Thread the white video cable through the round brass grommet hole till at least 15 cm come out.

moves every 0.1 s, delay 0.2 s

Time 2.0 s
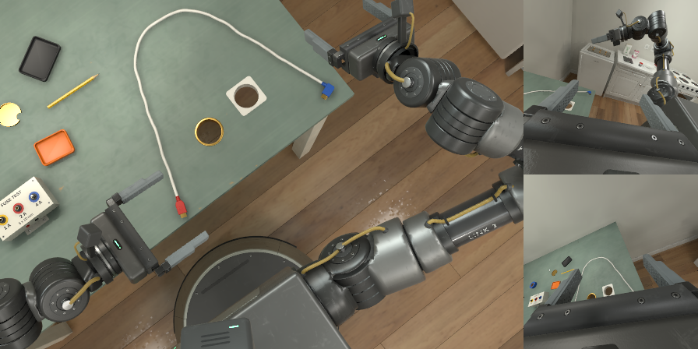C583 R530732347448554566583516553110e619718281 L468725268578523558561490421110e357731222

hold
B500500495
B500500481
R501500500 B500500463
R503500500 B500500448
L503500500 B500500439
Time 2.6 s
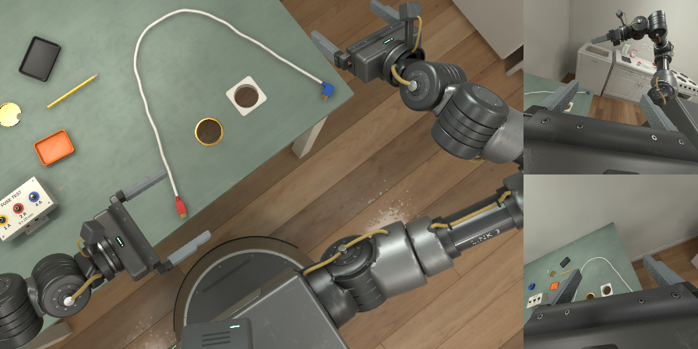C583 R535732345451554568585515550110e621718279 L471725269580523555558490419110e357731225

R502500499 B500500437
B500500440
B500500450
B500500465
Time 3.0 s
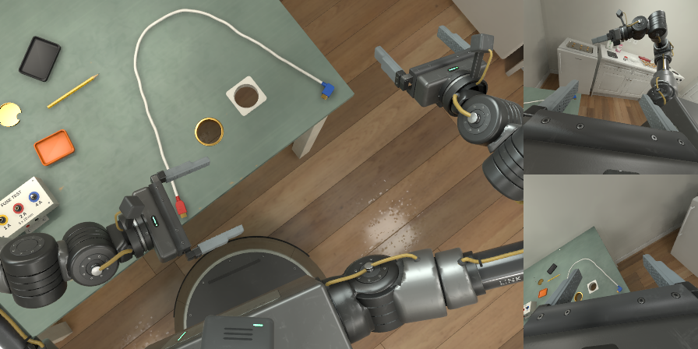C583 R564733336463554576593516534110e634719256 L486725272589523540543490410110e365731248

B500500484
R497500501
hold
hold
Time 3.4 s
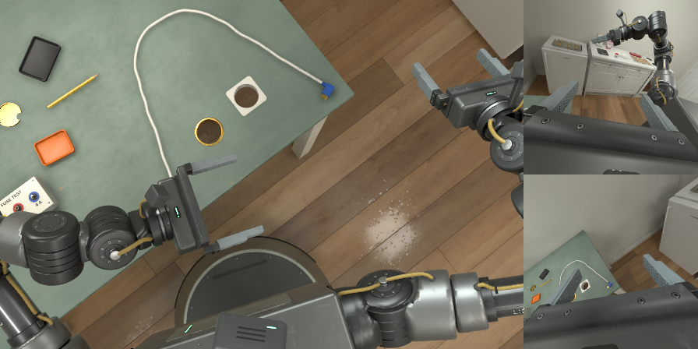C583 R576733329470554579595516525110e641719240 L494725272592523532535490407110e373731262

hold
hold
R501500500
hold
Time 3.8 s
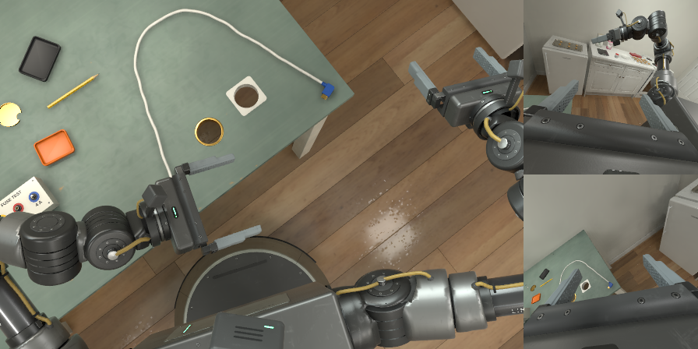C583 R575732329470554579595516526110e640718241 L493725272592523532535490407110e372731261

hold
hold
L498503502499499501500
L495507506498497501494
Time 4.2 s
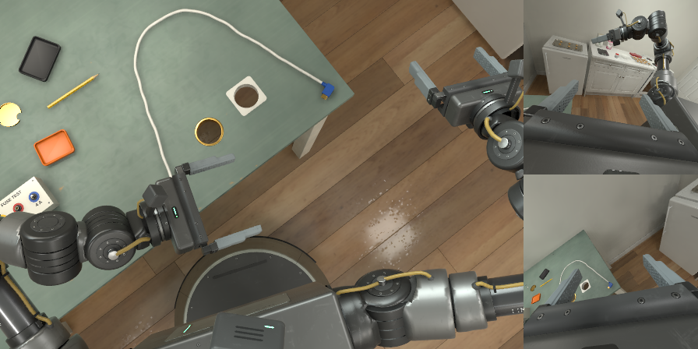C583 R575732329470554578595516526110e640718241 L493725273592523532535490407110e372731261

L489514512495494502500
L484522517493491503488
L480527521491488504500
L477532525490486505494
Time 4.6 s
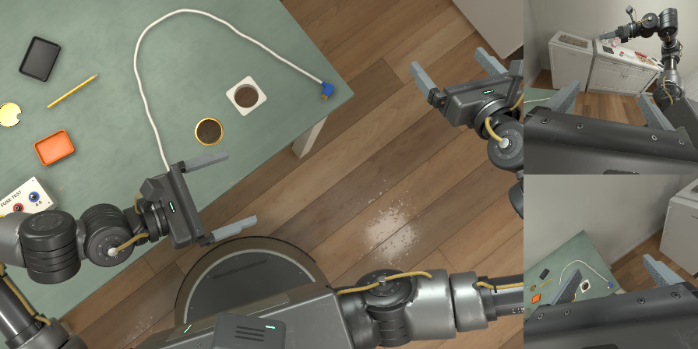C583 R575733329470554578595516526110e640718241 L490730276589527536541486410099e371731260

L476533526489486506500
L476534526489486506493
L475533526489485506500
L475534526489485506494
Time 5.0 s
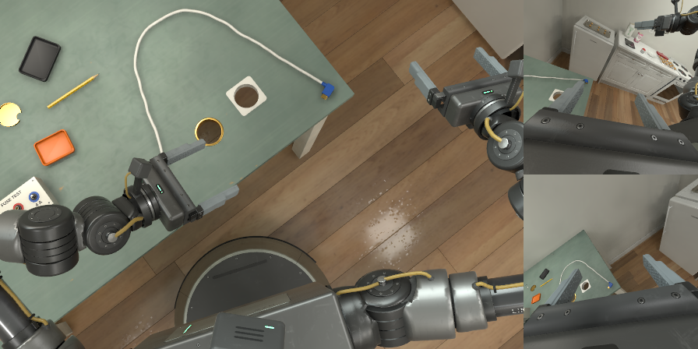C583 R575732329470554578595516526110e640718241 L480743287578540548559477423086e367733258

L475533525489485506500
L475534525489486506494
L475533525489486506500
L475534524489485505493
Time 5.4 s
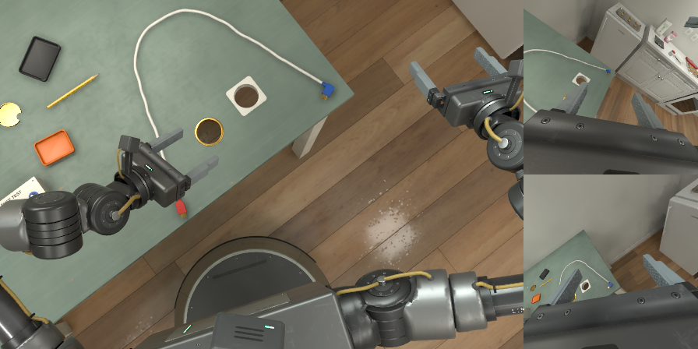C583 R575732329470554579595516526110e640718241 L469758298563555556576471442074e366734257

L475533524489485505500
L475533523489486506494e506496504
L475533523489486506500e507492504
L475532523489485506494e508488504
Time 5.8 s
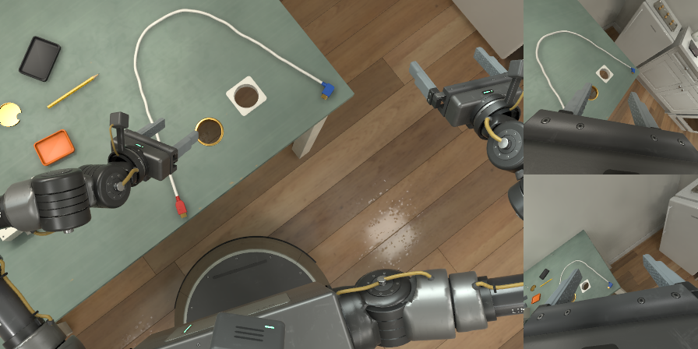C583 R575732329470554579595516526110e640718241 L457775310544570556590470468060e368735259

L475533523489485506500e511493507
L475532523490486506493e512495508
L475533523489486505500e513497509
L475532522489485505494e517492510
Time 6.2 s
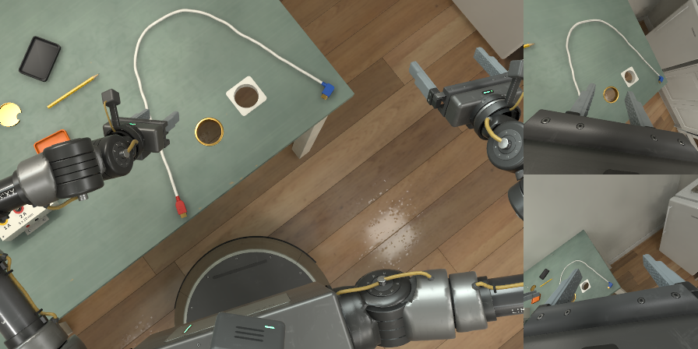C583 R575732329470554579595516526110e640718241 L448787319528581552596474490048e371733261

L475532522489485506500e519497512
L476531521490486506496e521505514
L478529519491488505500
L482523515492490504500
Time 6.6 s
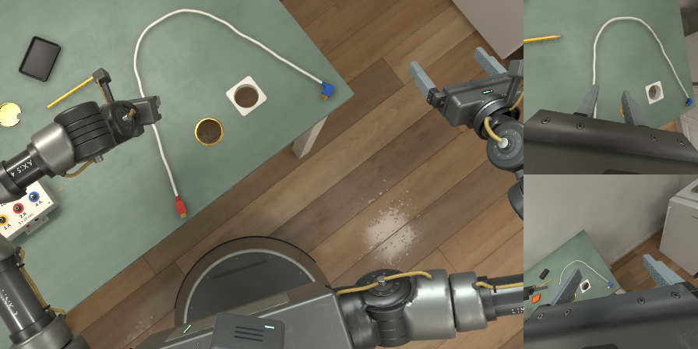C583 R575732329470554579595516526110e640718241 L436802328511590542597482515037e378731265

L487516510495492503500
L493509506497495502500e509498504
L497504502
hold
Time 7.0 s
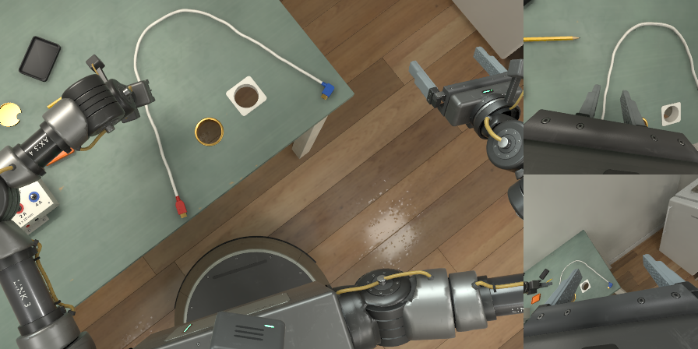C583 R575733330470554578595516526110e640718241 L430811334501594533595489529037e385735270

hold
hold
L500507503500500500496
L500515506500500500490
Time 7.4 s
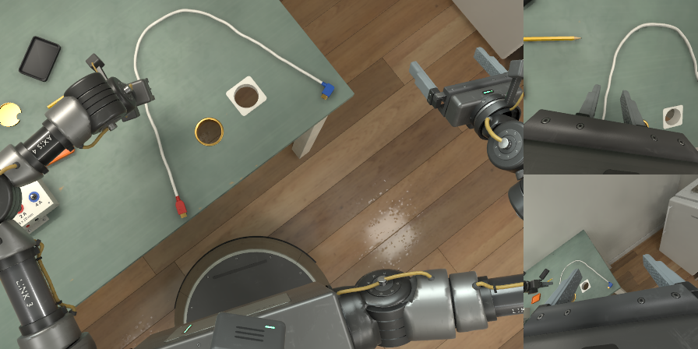C583 R575732329470554578595516526110e640718241 L429811335500595532595489530037e387734271

L500525508
L500532511500500500490
L499532511
L499526509
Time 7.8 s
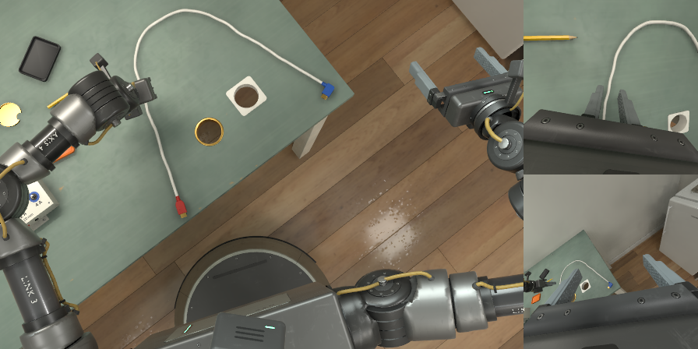C583 R575732329470554579595516526110e640718241 L429821338500595532595490530025e389741273

L500517506
L500510503
hold
hold
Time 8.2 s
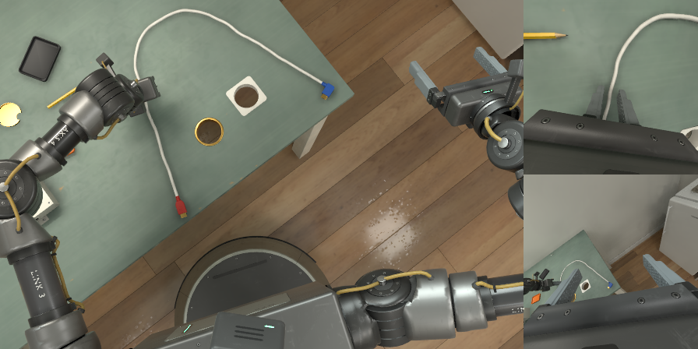C583 R575732329470554578595516526110e640718241 L429829341500595532595490530025e391746274

L500501500500500500476
hold
hold
hold
L500500500
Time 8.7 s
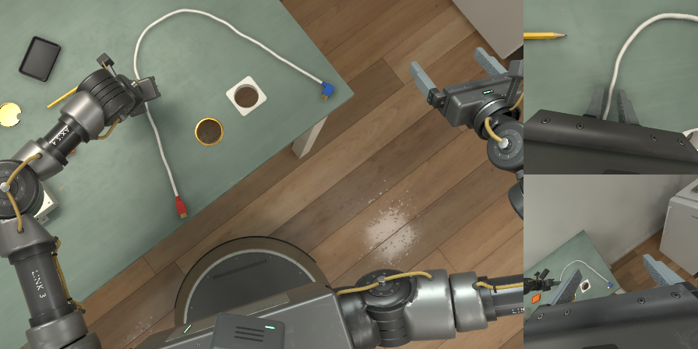C583 R575732329470554578595516526110e640718241 L429830341500595532595490530019e392747274

hold
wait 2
L500493499501499500500
L501486498
L501478497501499500500
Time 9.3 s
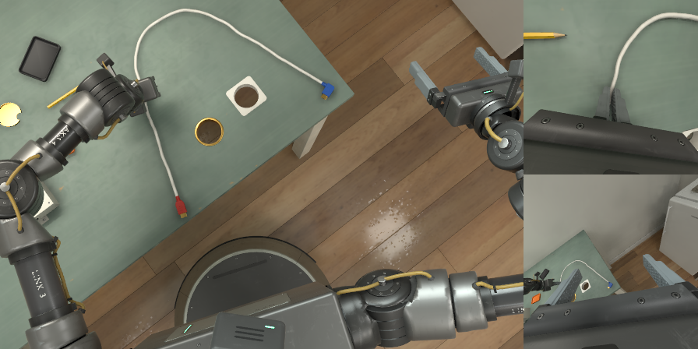C583 R575732329470554578595516526110e640718241 L429830341500595532595490531006e391746274

L502471496502499500500
L503464496502499500500
L503458496502498500500
L503453498503497500500
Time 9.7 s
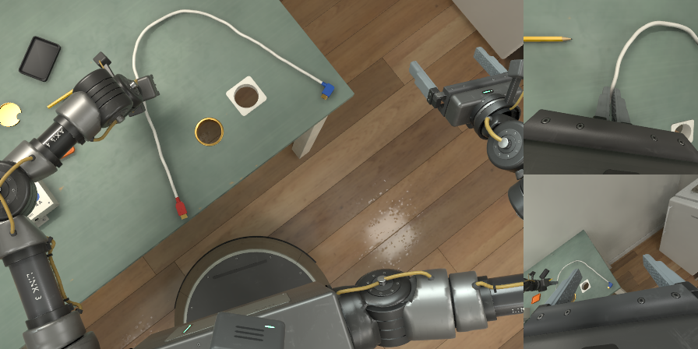C583 R575733329470554578595516526110e640718241 L430821340500594534594489532006e390741273

L503449501504496499500e503461493
L502446506505495499500e508455492
L502446509505494500500e511459492
L502448513506493500500e515461492
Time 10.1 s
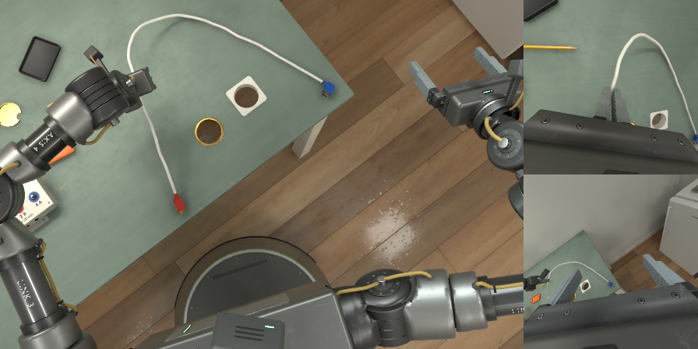C583 R575733330470554578595516526110e640718241 L431801339498592539593487535006e389728271

L501450518507492500500e518466493
L499456523509491500500e519477497
L499463526510490501500
L499471525509491501500
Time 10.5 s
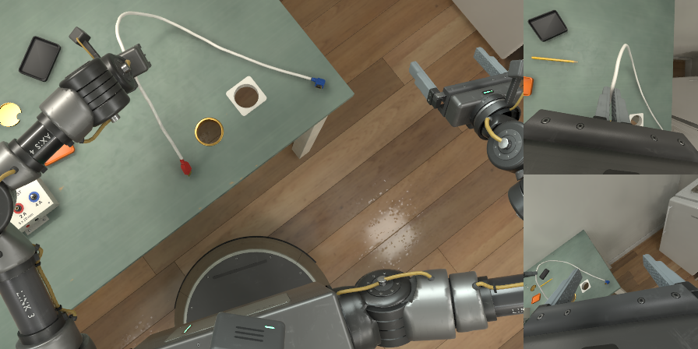C583 R575732329470554578595516526110e640718241 L431778345494588547589483543006e395711268

L499478522508492501500
L499485519507494500500
L500490515506495500500
L499495511504496501500
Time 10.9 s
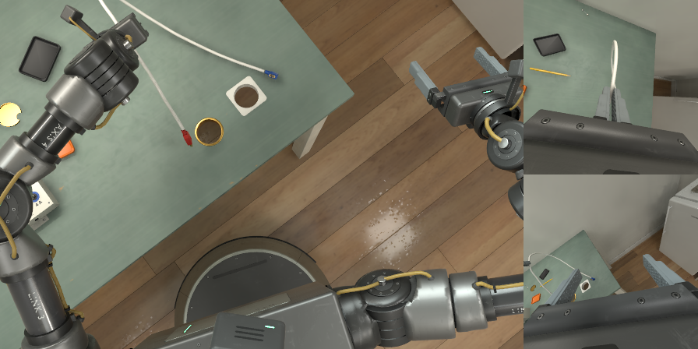C583 R575732329470554579595516526110e640718241 L431765355487582556582478552006e404707268

L499499508503497501500
hold
L500500501
hold
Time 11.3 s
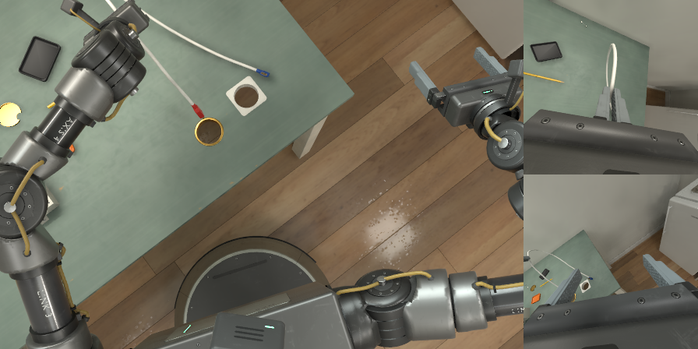C583 R575732329470554578595516526110e640718241 L431763361482578560579475556006e408707270

hold
hold
hold
hold
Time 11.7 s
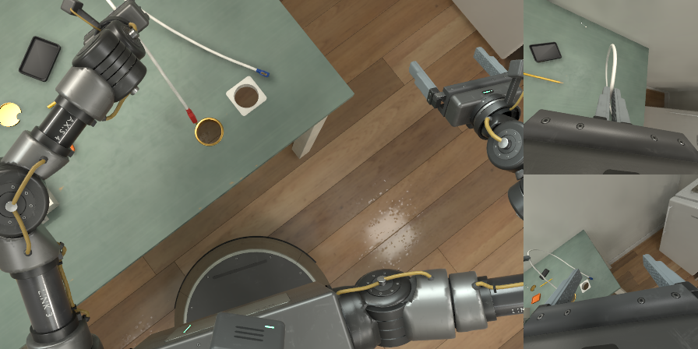C583 R575732329470554578595516526110e640718241 L431763361482577561579475556006e409707270

hold
hold
hold
hold
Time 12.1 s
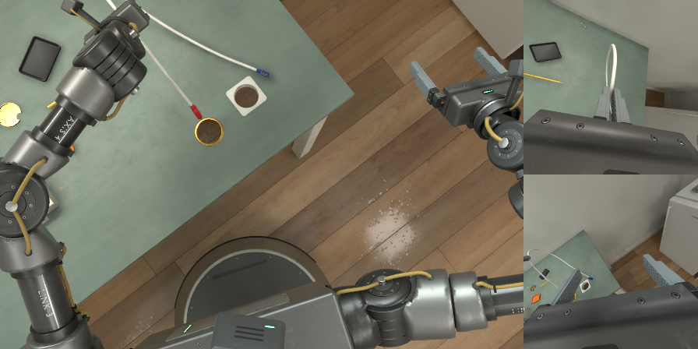C583 R575733329470554578595516526110e640718241 L431763361482577561579475556006e408707270

hold
hold
hold
hold
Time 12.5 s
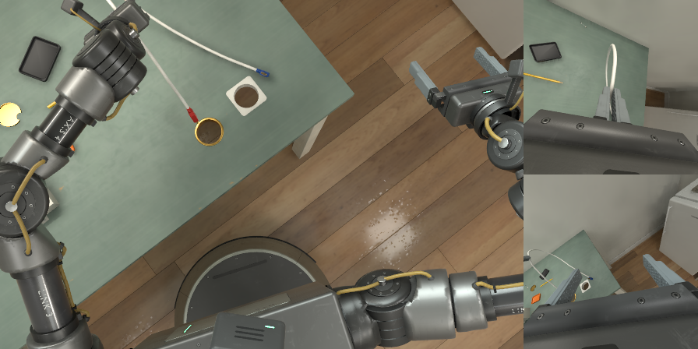C583 R575732329470554578595516526110e640718241 L431763361482577561579475556006e408707270

hold
hold
hold
hold
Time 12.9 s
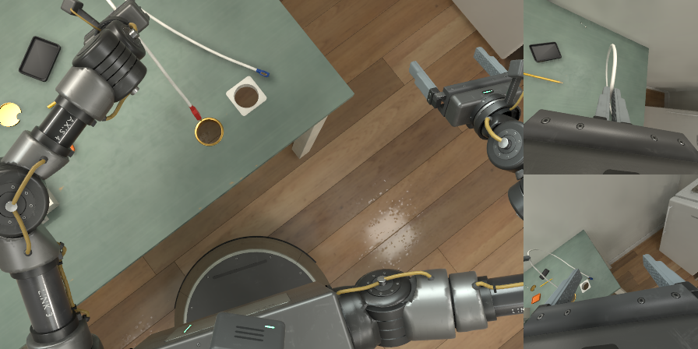C583 R575732329470554578595516526110e640718241 L431763361482577561579475556006e408707270

hold
hold
hold
hold
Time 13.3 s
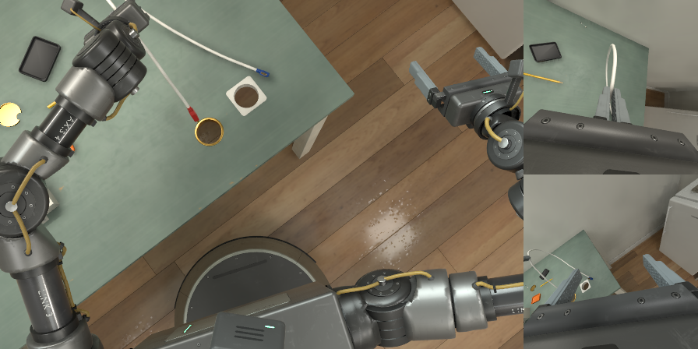C583 R575732329470554578595516526110e640718241 L431763361482577561579475556006e408707270

hold
hold
hold
hold
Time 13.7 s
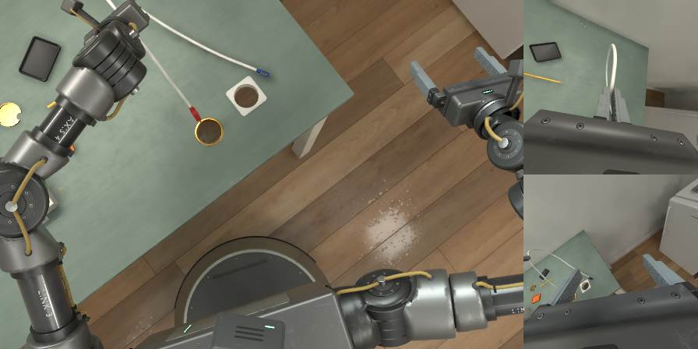C583 R575732329470554578595516526110e640718241 L431763361482577561579475556006e408707270

hold
hold
hold
hold
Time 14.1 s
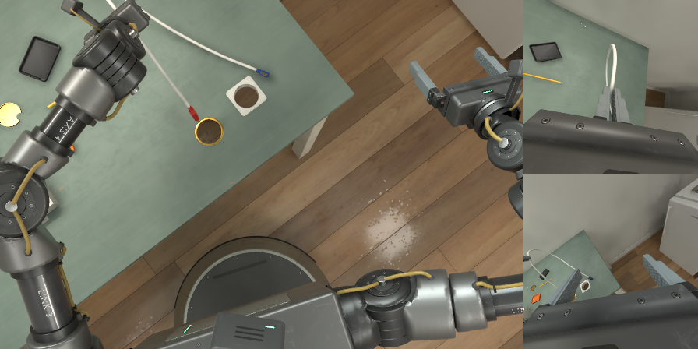C583 R575732329470554578595516526110e640718241 L431763361482577561579475556006e408707270

hold
hold
hold
hold
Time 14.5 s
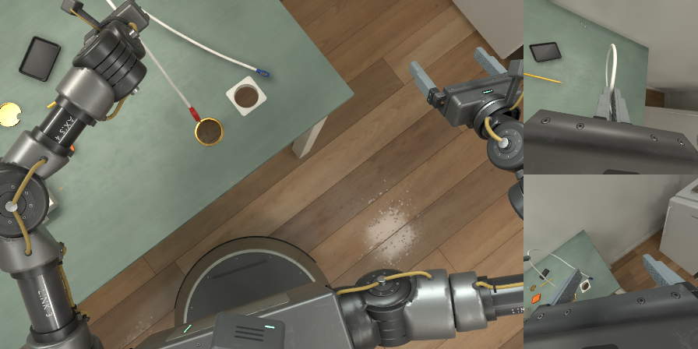C583 R575732329470554578595516526110e640718241 L431763361482577561579475556006e408707270

hold
hold
hold
L501502500
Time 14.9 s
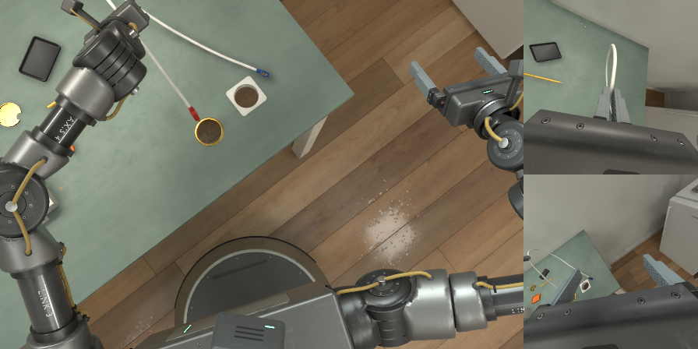C583 R575732329470554578595516526110e640718241 L431763361482577561579475556006e408707270

L501505500
L502508500
L503509499
L504512497
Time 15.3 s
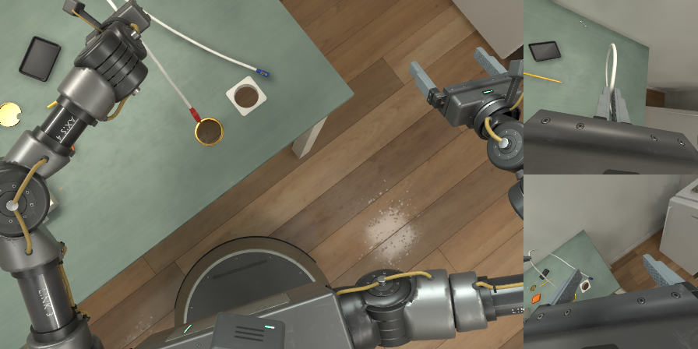C583 R575732329470554578595516526110e640718241 L431764361482577561579475556006e409708270

L504514496
L505516494500501499500
L506518493
L507521492
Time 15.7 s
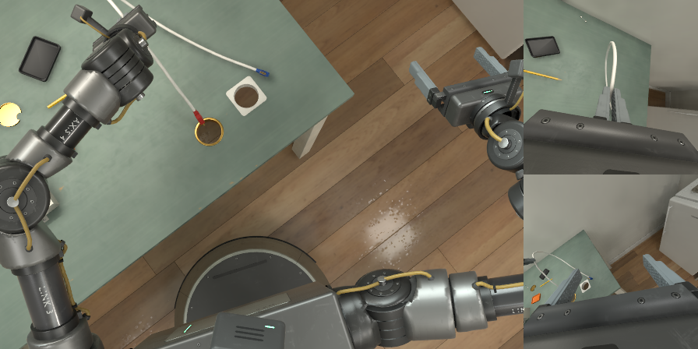C583 R575732329470554578595516526110e640718241 L433770360482577561579474555006e408710271

L508522490
L510524488
L511526487
L512530485
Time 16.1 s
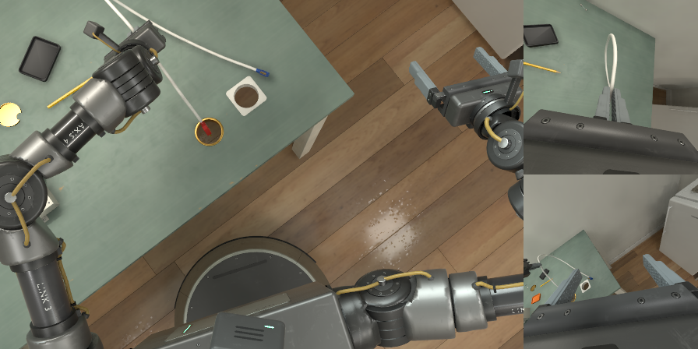C583 R575732329470554578595516526110e640718241 L436779356483577561579474555006e406715272

L513532484e503512505
L515535482
L516536480
L517538479
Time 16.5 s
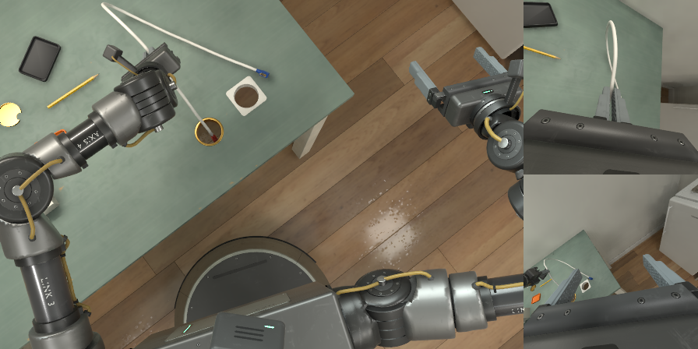C583 R575732329470554578595516526110e640718241 L442792350483577561579474555006e406720274

L519538478499500500500
L519539476497500499500
L519537476495500499500e518514506
L517532479495499499500e521505504
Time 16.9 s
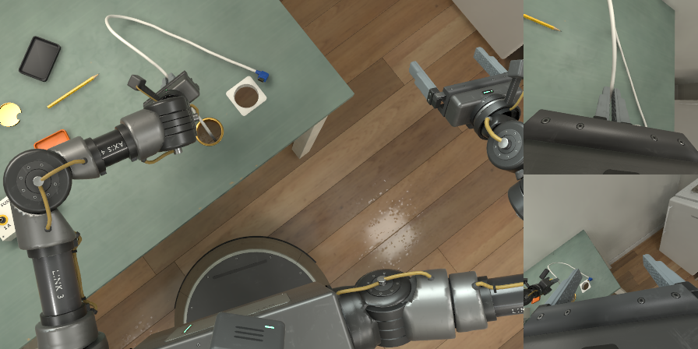C583 R575732329470554578595516526110e640718241 L450809341483578560579474555006e410729278

L515526482496499499500e519507504
L513521485496500499500
L509517488496500499500
L506512492496500499500
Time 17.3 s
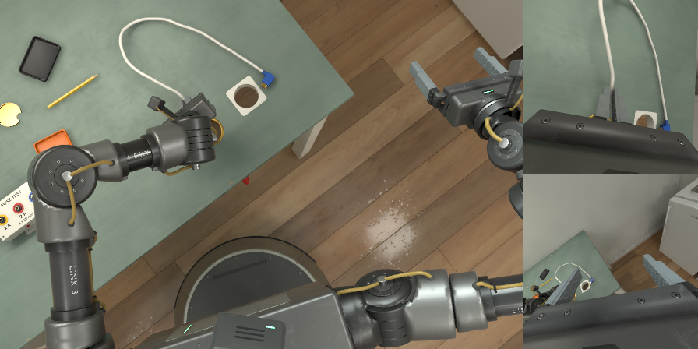C583 R575732329470554578595516526110e640718241 L457822332484582555578477558006e417734280

L505507495
L503503497499500500500
hold
hold
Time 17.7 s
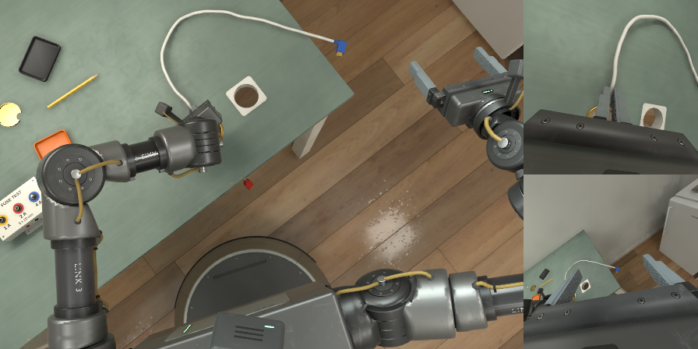C583 R575732329470554578595516526110e640718241 L460827329484584552578478559006e420737281

hold
hold
hold
hold
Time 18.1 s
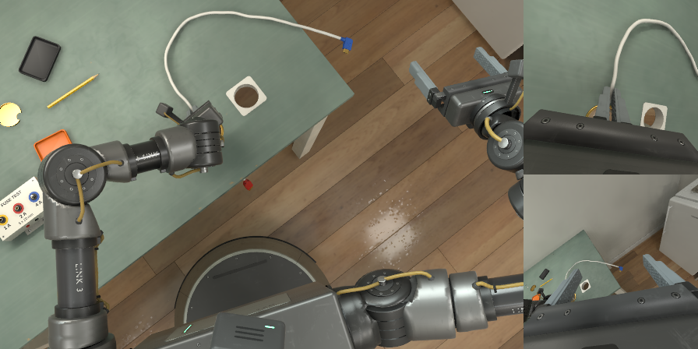C583 R575732329470554578595516526110e640718241 L460827329484584551578479559006e420737281

hold
hold
hold
hold
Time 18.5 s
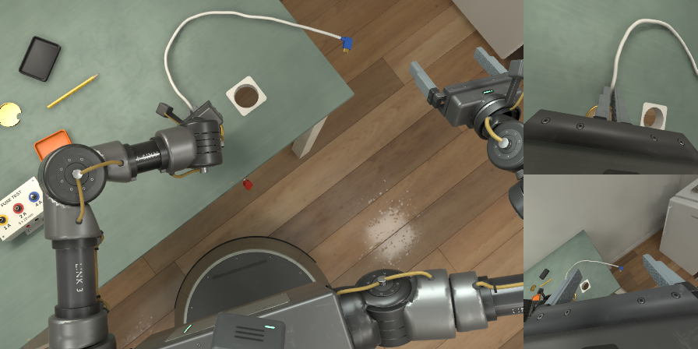C583 R575732329470554578595516526110e640718241 L460827329484584552578479559006e420737281

hold
L500500500500500500522
hold
hold
hold
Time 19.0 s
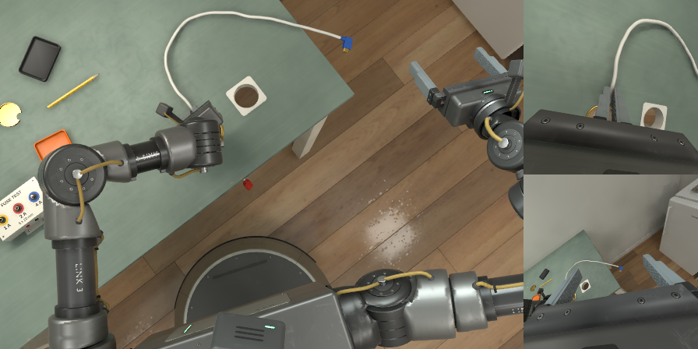C583 R575732329470554578595516526110e640718241 L460827329484584552578479559006e420737281

hold
hold
L500498499500500500504
L501493497
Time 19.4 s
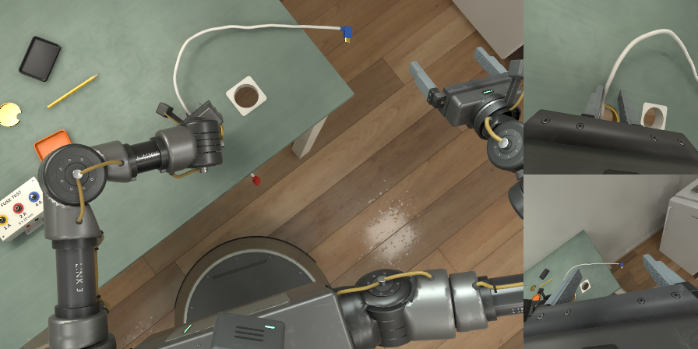C583 R575732329470554578595516526110e640718241 L460827329484584552578479559028e420737281

L501485493500500500510e501486498
L501475488e504470495
L500466483e505457491
L496463479e502452487
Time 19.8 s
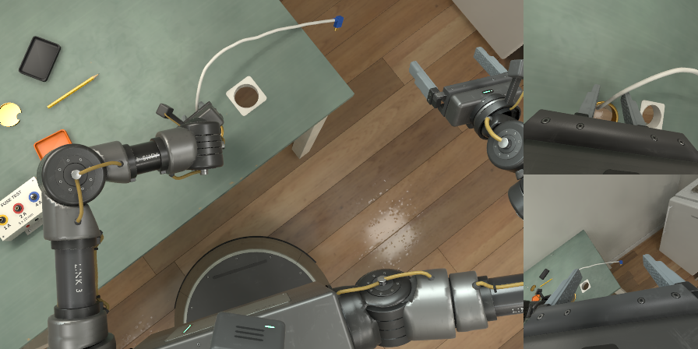C583 R575733330470554578595516526110e640718241 L460824327484584552578479559042e420735280

L492461477e495455485
L489461476e494453481
L489466478499499500503e495458481
L492475484e495472486
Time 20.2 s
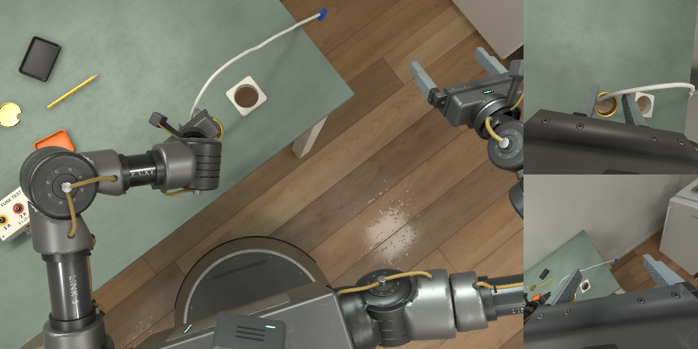C583 R575733329470554578595516526110e640718241 L459808319484584552578478559042e421716275

L496485491
L498494496500500500500
hold
hold
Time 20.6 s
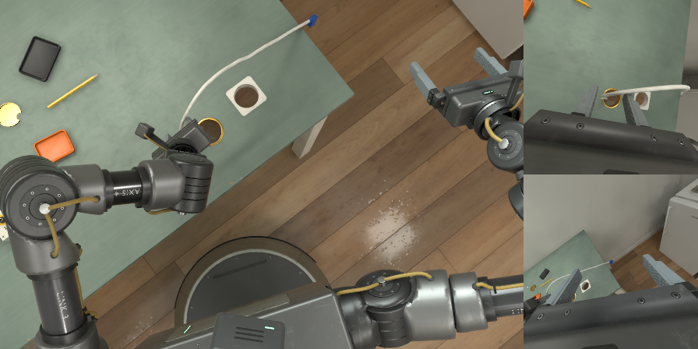C583 R575732329470554579595516526110e640718241 L456797312484584551578479559045e419703269

L500499500
hold
hold
hold
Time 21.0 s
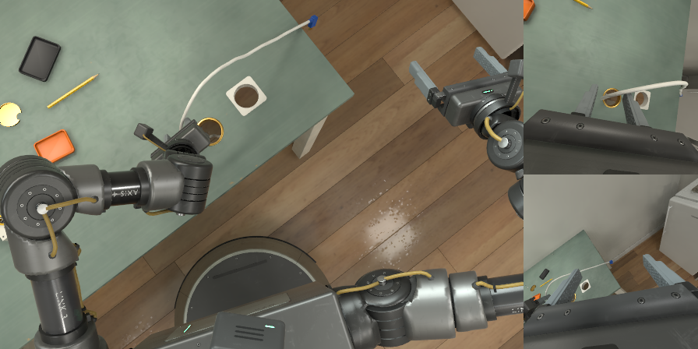C583 R575732329470554578595516526110e640718241 L456797312484584551578479559045e418703269

hold
hold
hold
hold
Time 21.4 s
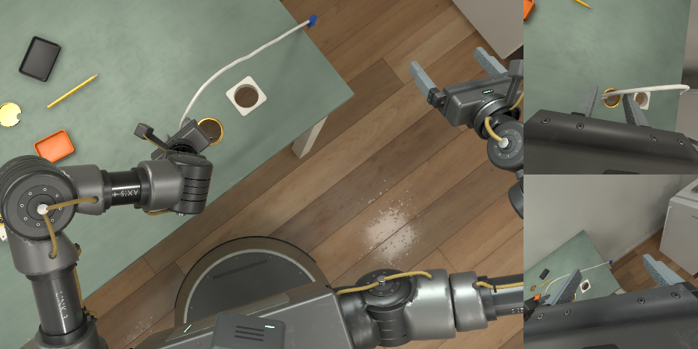C583 R575733329470554578595516526110e640718241 L456797312484584551578479559045e418703269

hold
hold
hold
hold
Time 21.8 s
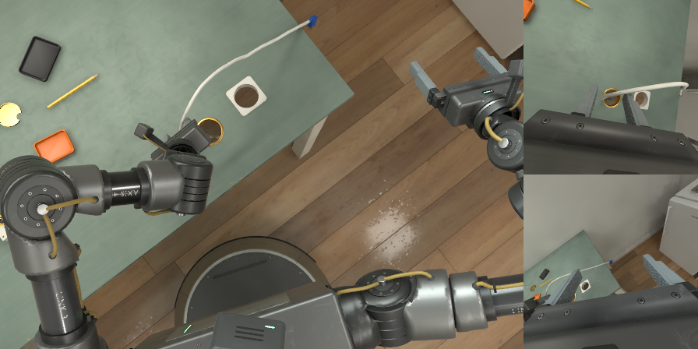C583 R575732329470554578595516526110e640718241 L456797312484584551578479559045e418703269

hold
hold
hold
hold
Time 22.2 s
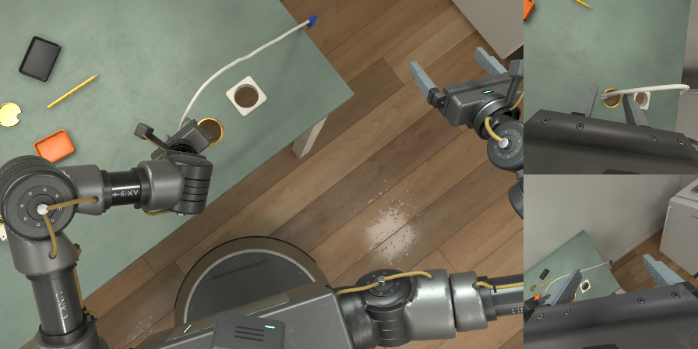C583 R575732329470554578595516526110e640718241 L456797312484584551578479559045e418703269

hold
hold
hold
hold
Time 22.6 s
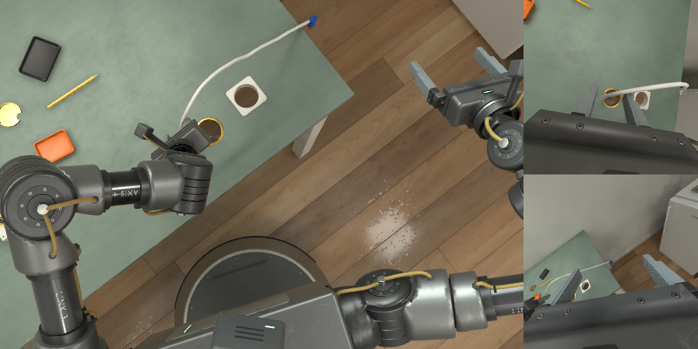C583 R575732329470554578595516526110e640718241 L456797312484584551578479559045e418703269

hold
hold
hold
hold
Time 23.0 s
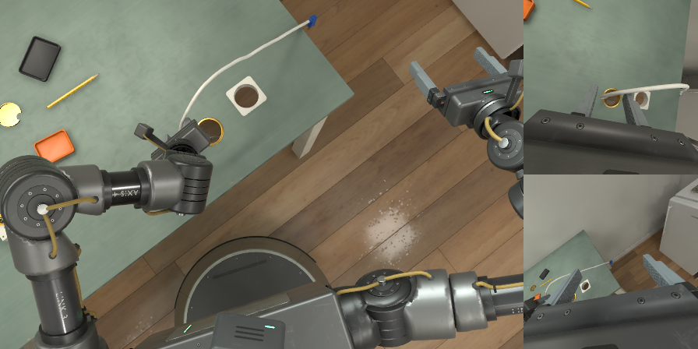C583 R575732329470554578595516526110e640718241 L456797312484584551578479559045e418703269

hold
hold
hold
hold
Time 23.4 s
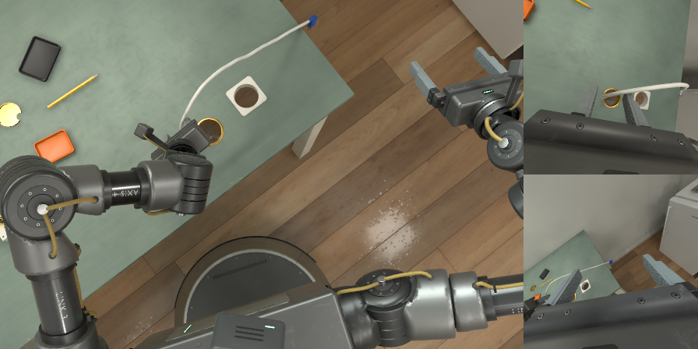C583 R575732329470554578595516526110e640718241 L456797312484584551578479559045e418703269

hold
hold
hold
hold
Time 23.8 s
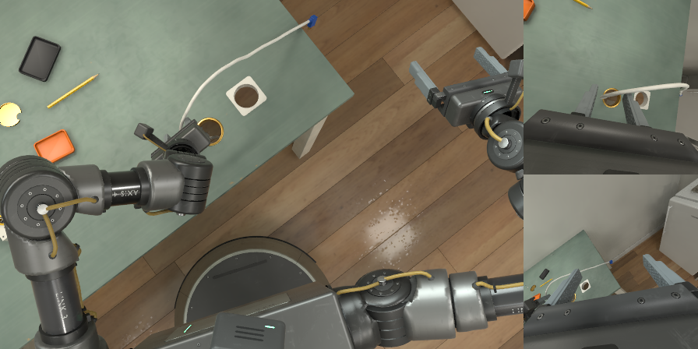C583 R575732329470554578595516526110e640718241 L456797312484584551578479559045e418703269

hold
hold
hold
hold
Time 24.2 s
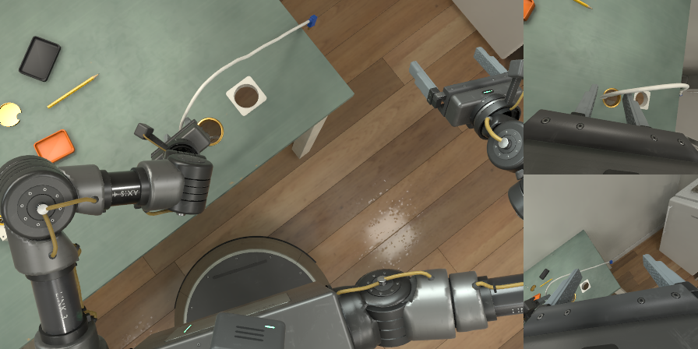C583 R575732329470554578595516526110e640718241 L456797312484584551578479559045e418703269

hold
hold
hold
hold
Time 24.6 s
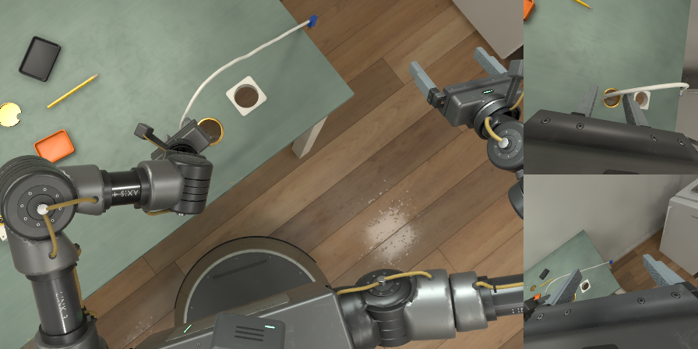C583 R575732329470554578595516526110e640718241 L456797312484584551578479559045e418703269

hold
hold
hold
hold
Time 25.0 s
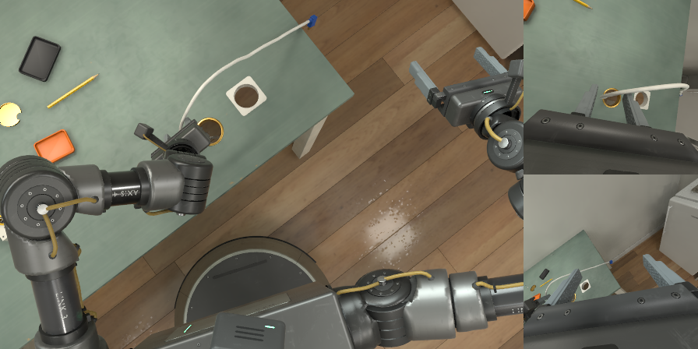C583 R575732329470554578595516526110e640718241 L456797312484584551578479559045e418703269

hold
hold
hold
hold
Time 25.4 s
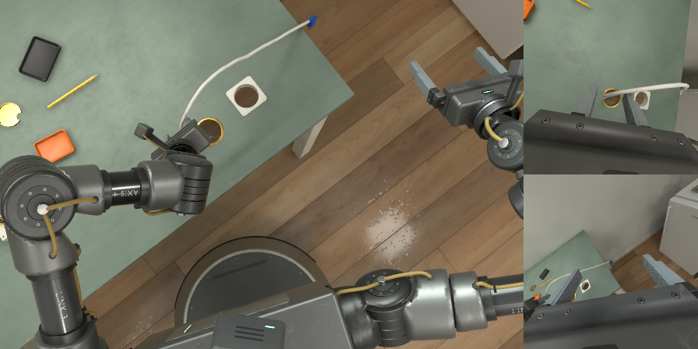C583 R575732329470554578595516526110e640718241 L456797312484584551578479559045e418703269

hold
hold
hold
hold
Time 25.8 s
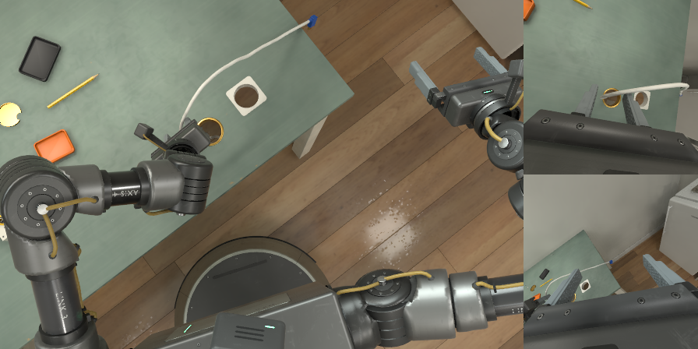C583 R575732329470554578595516526110e640718241 L456797312484584551578479559045e418703269

hold
hold
L502506500
L504514501
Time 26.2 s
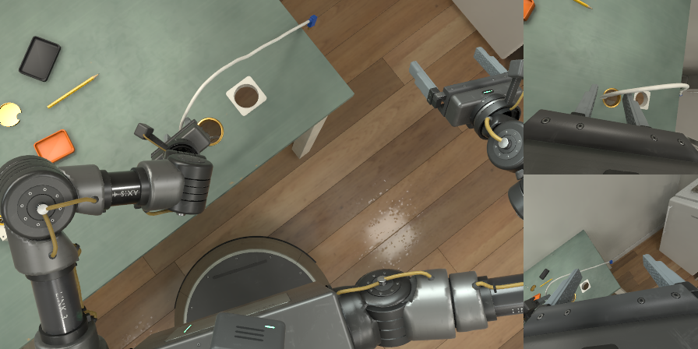C583 R575732329470554578595516526110e640718241 L456797312484584551578479559045e418703269

L506523502
L508530503
L509533502
L509530501
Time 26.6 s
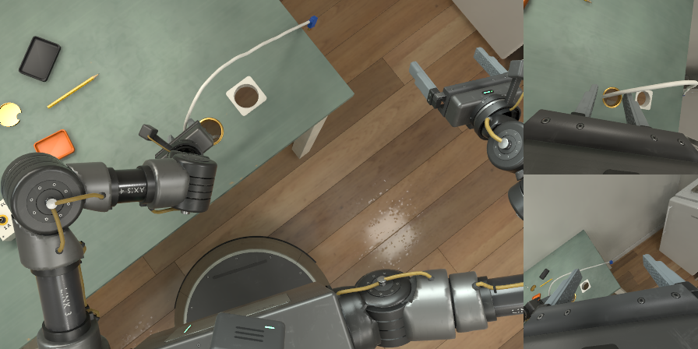C583 R575732329470554579595516526110e640718241 L457802312484584551578479559045e421707272

L510519493
L511507484e516501501
L510497477e517492497
L508490473e514486494
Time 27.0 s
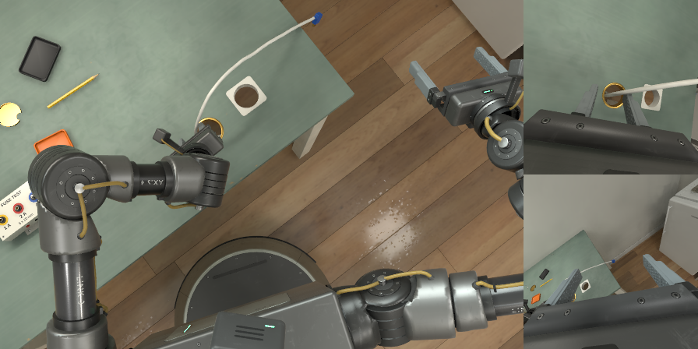C583 R575733330470554578595516526110e640718241 L461814312484584551578479559045e427717276

L502480470e508477490
L494471470e507461481
L489466469e501455476
L487466469e495460476
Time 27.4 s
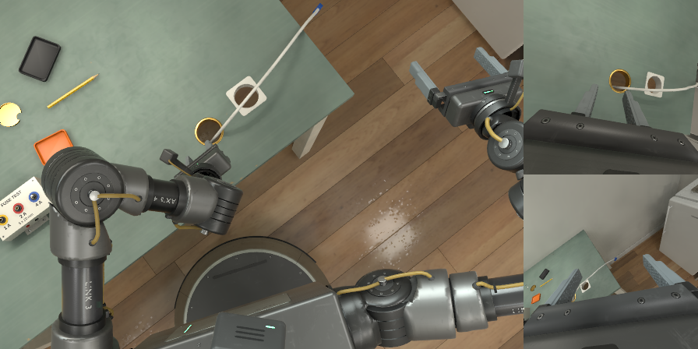C583 R575733329470554578595516526110e640718241 L465810301484584552578478559045e433711273

L490472475
L493481484
L496491493
hold
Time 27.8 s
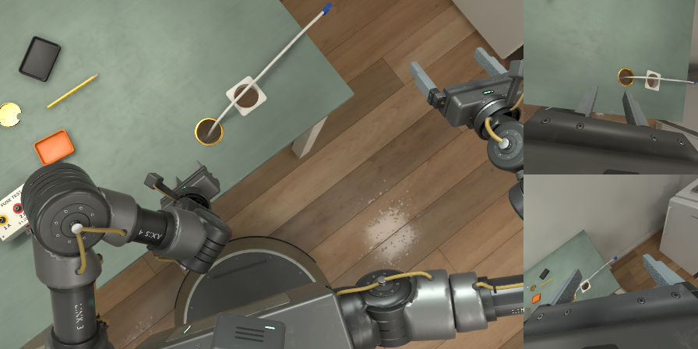C583 R575732329470554579595516526110e640718241 L460797289484584552578478559045e432694264

hold
hold
hold
hold
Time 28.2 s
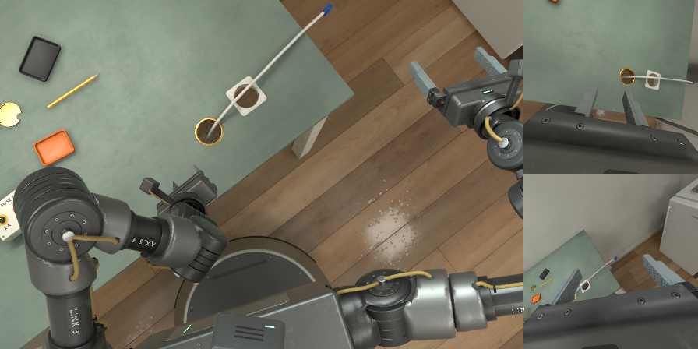C583 R575733330470554578595516526110e640718241 L459794287484584552578479559045e431692262

hold
hold
hold
hold
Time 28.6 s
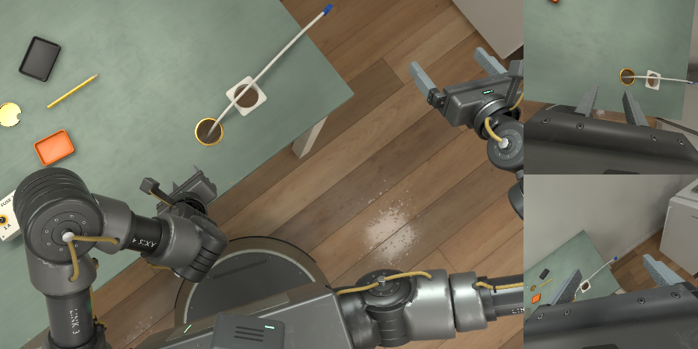C583 R575732329470554578595516526110e640718241 L459794287484584551578479559045e431692262

hold
hold
hold
hold
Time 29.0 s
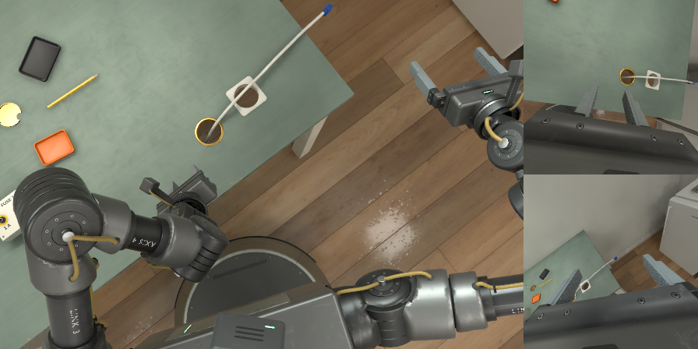C583 R575732329470554578595516526110e640718241 L459794287484584551578479559045e431692262

hold
hold
hold
hold
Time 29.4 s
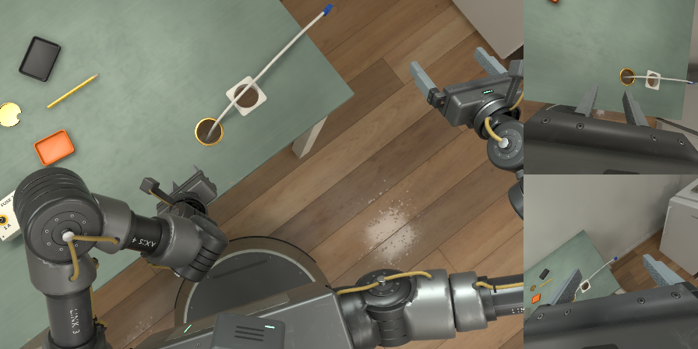C583 R575732329470554578595516526110e640718241 L459794287484584551578479559045e431692262

hold
hold
hold
hold
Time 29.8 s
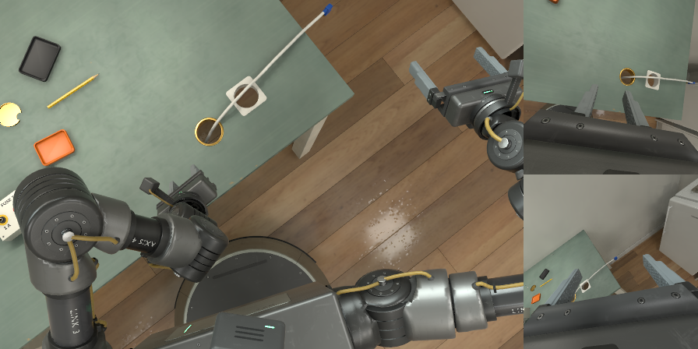C583 R575732329470554578595516526110e640718241 L459794287484584551578479559045e431692262

hold
hold
hold
hold
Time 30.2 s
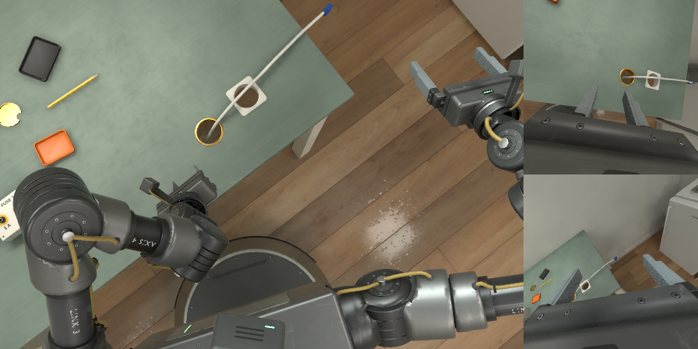C583 R575732329470554578595516526110e640718241 L459794287484584551578479559045e431692262

hold
hold
hold
hold
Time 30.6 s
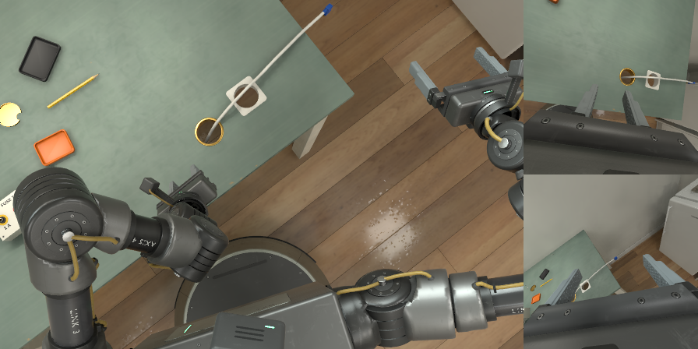C583 R575732329470554578595516526110e640718241 L459794287484584551578479559045e431692262

hold
hold
hold
hold
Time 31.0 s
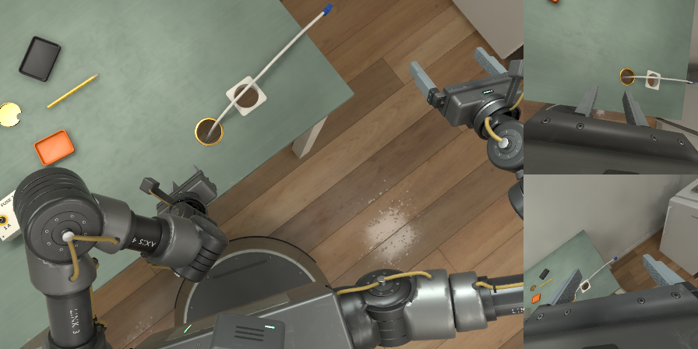C583 R575732329470554578595516526110e640718241 L459794287484584551578479559045e431692262

hold
hold
hold
hold
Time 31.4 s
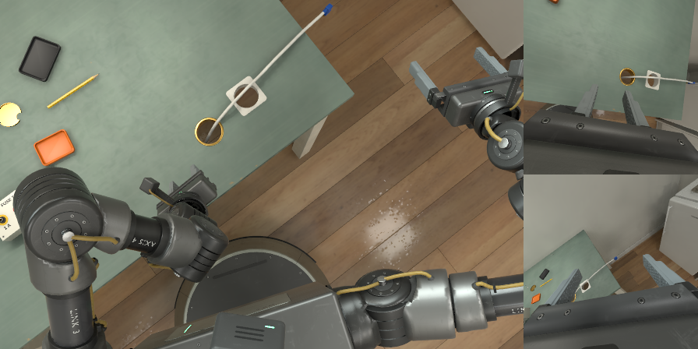C583 R575732329470554578595516526110e640718241 L459794287484584551578479559045e431692262

done
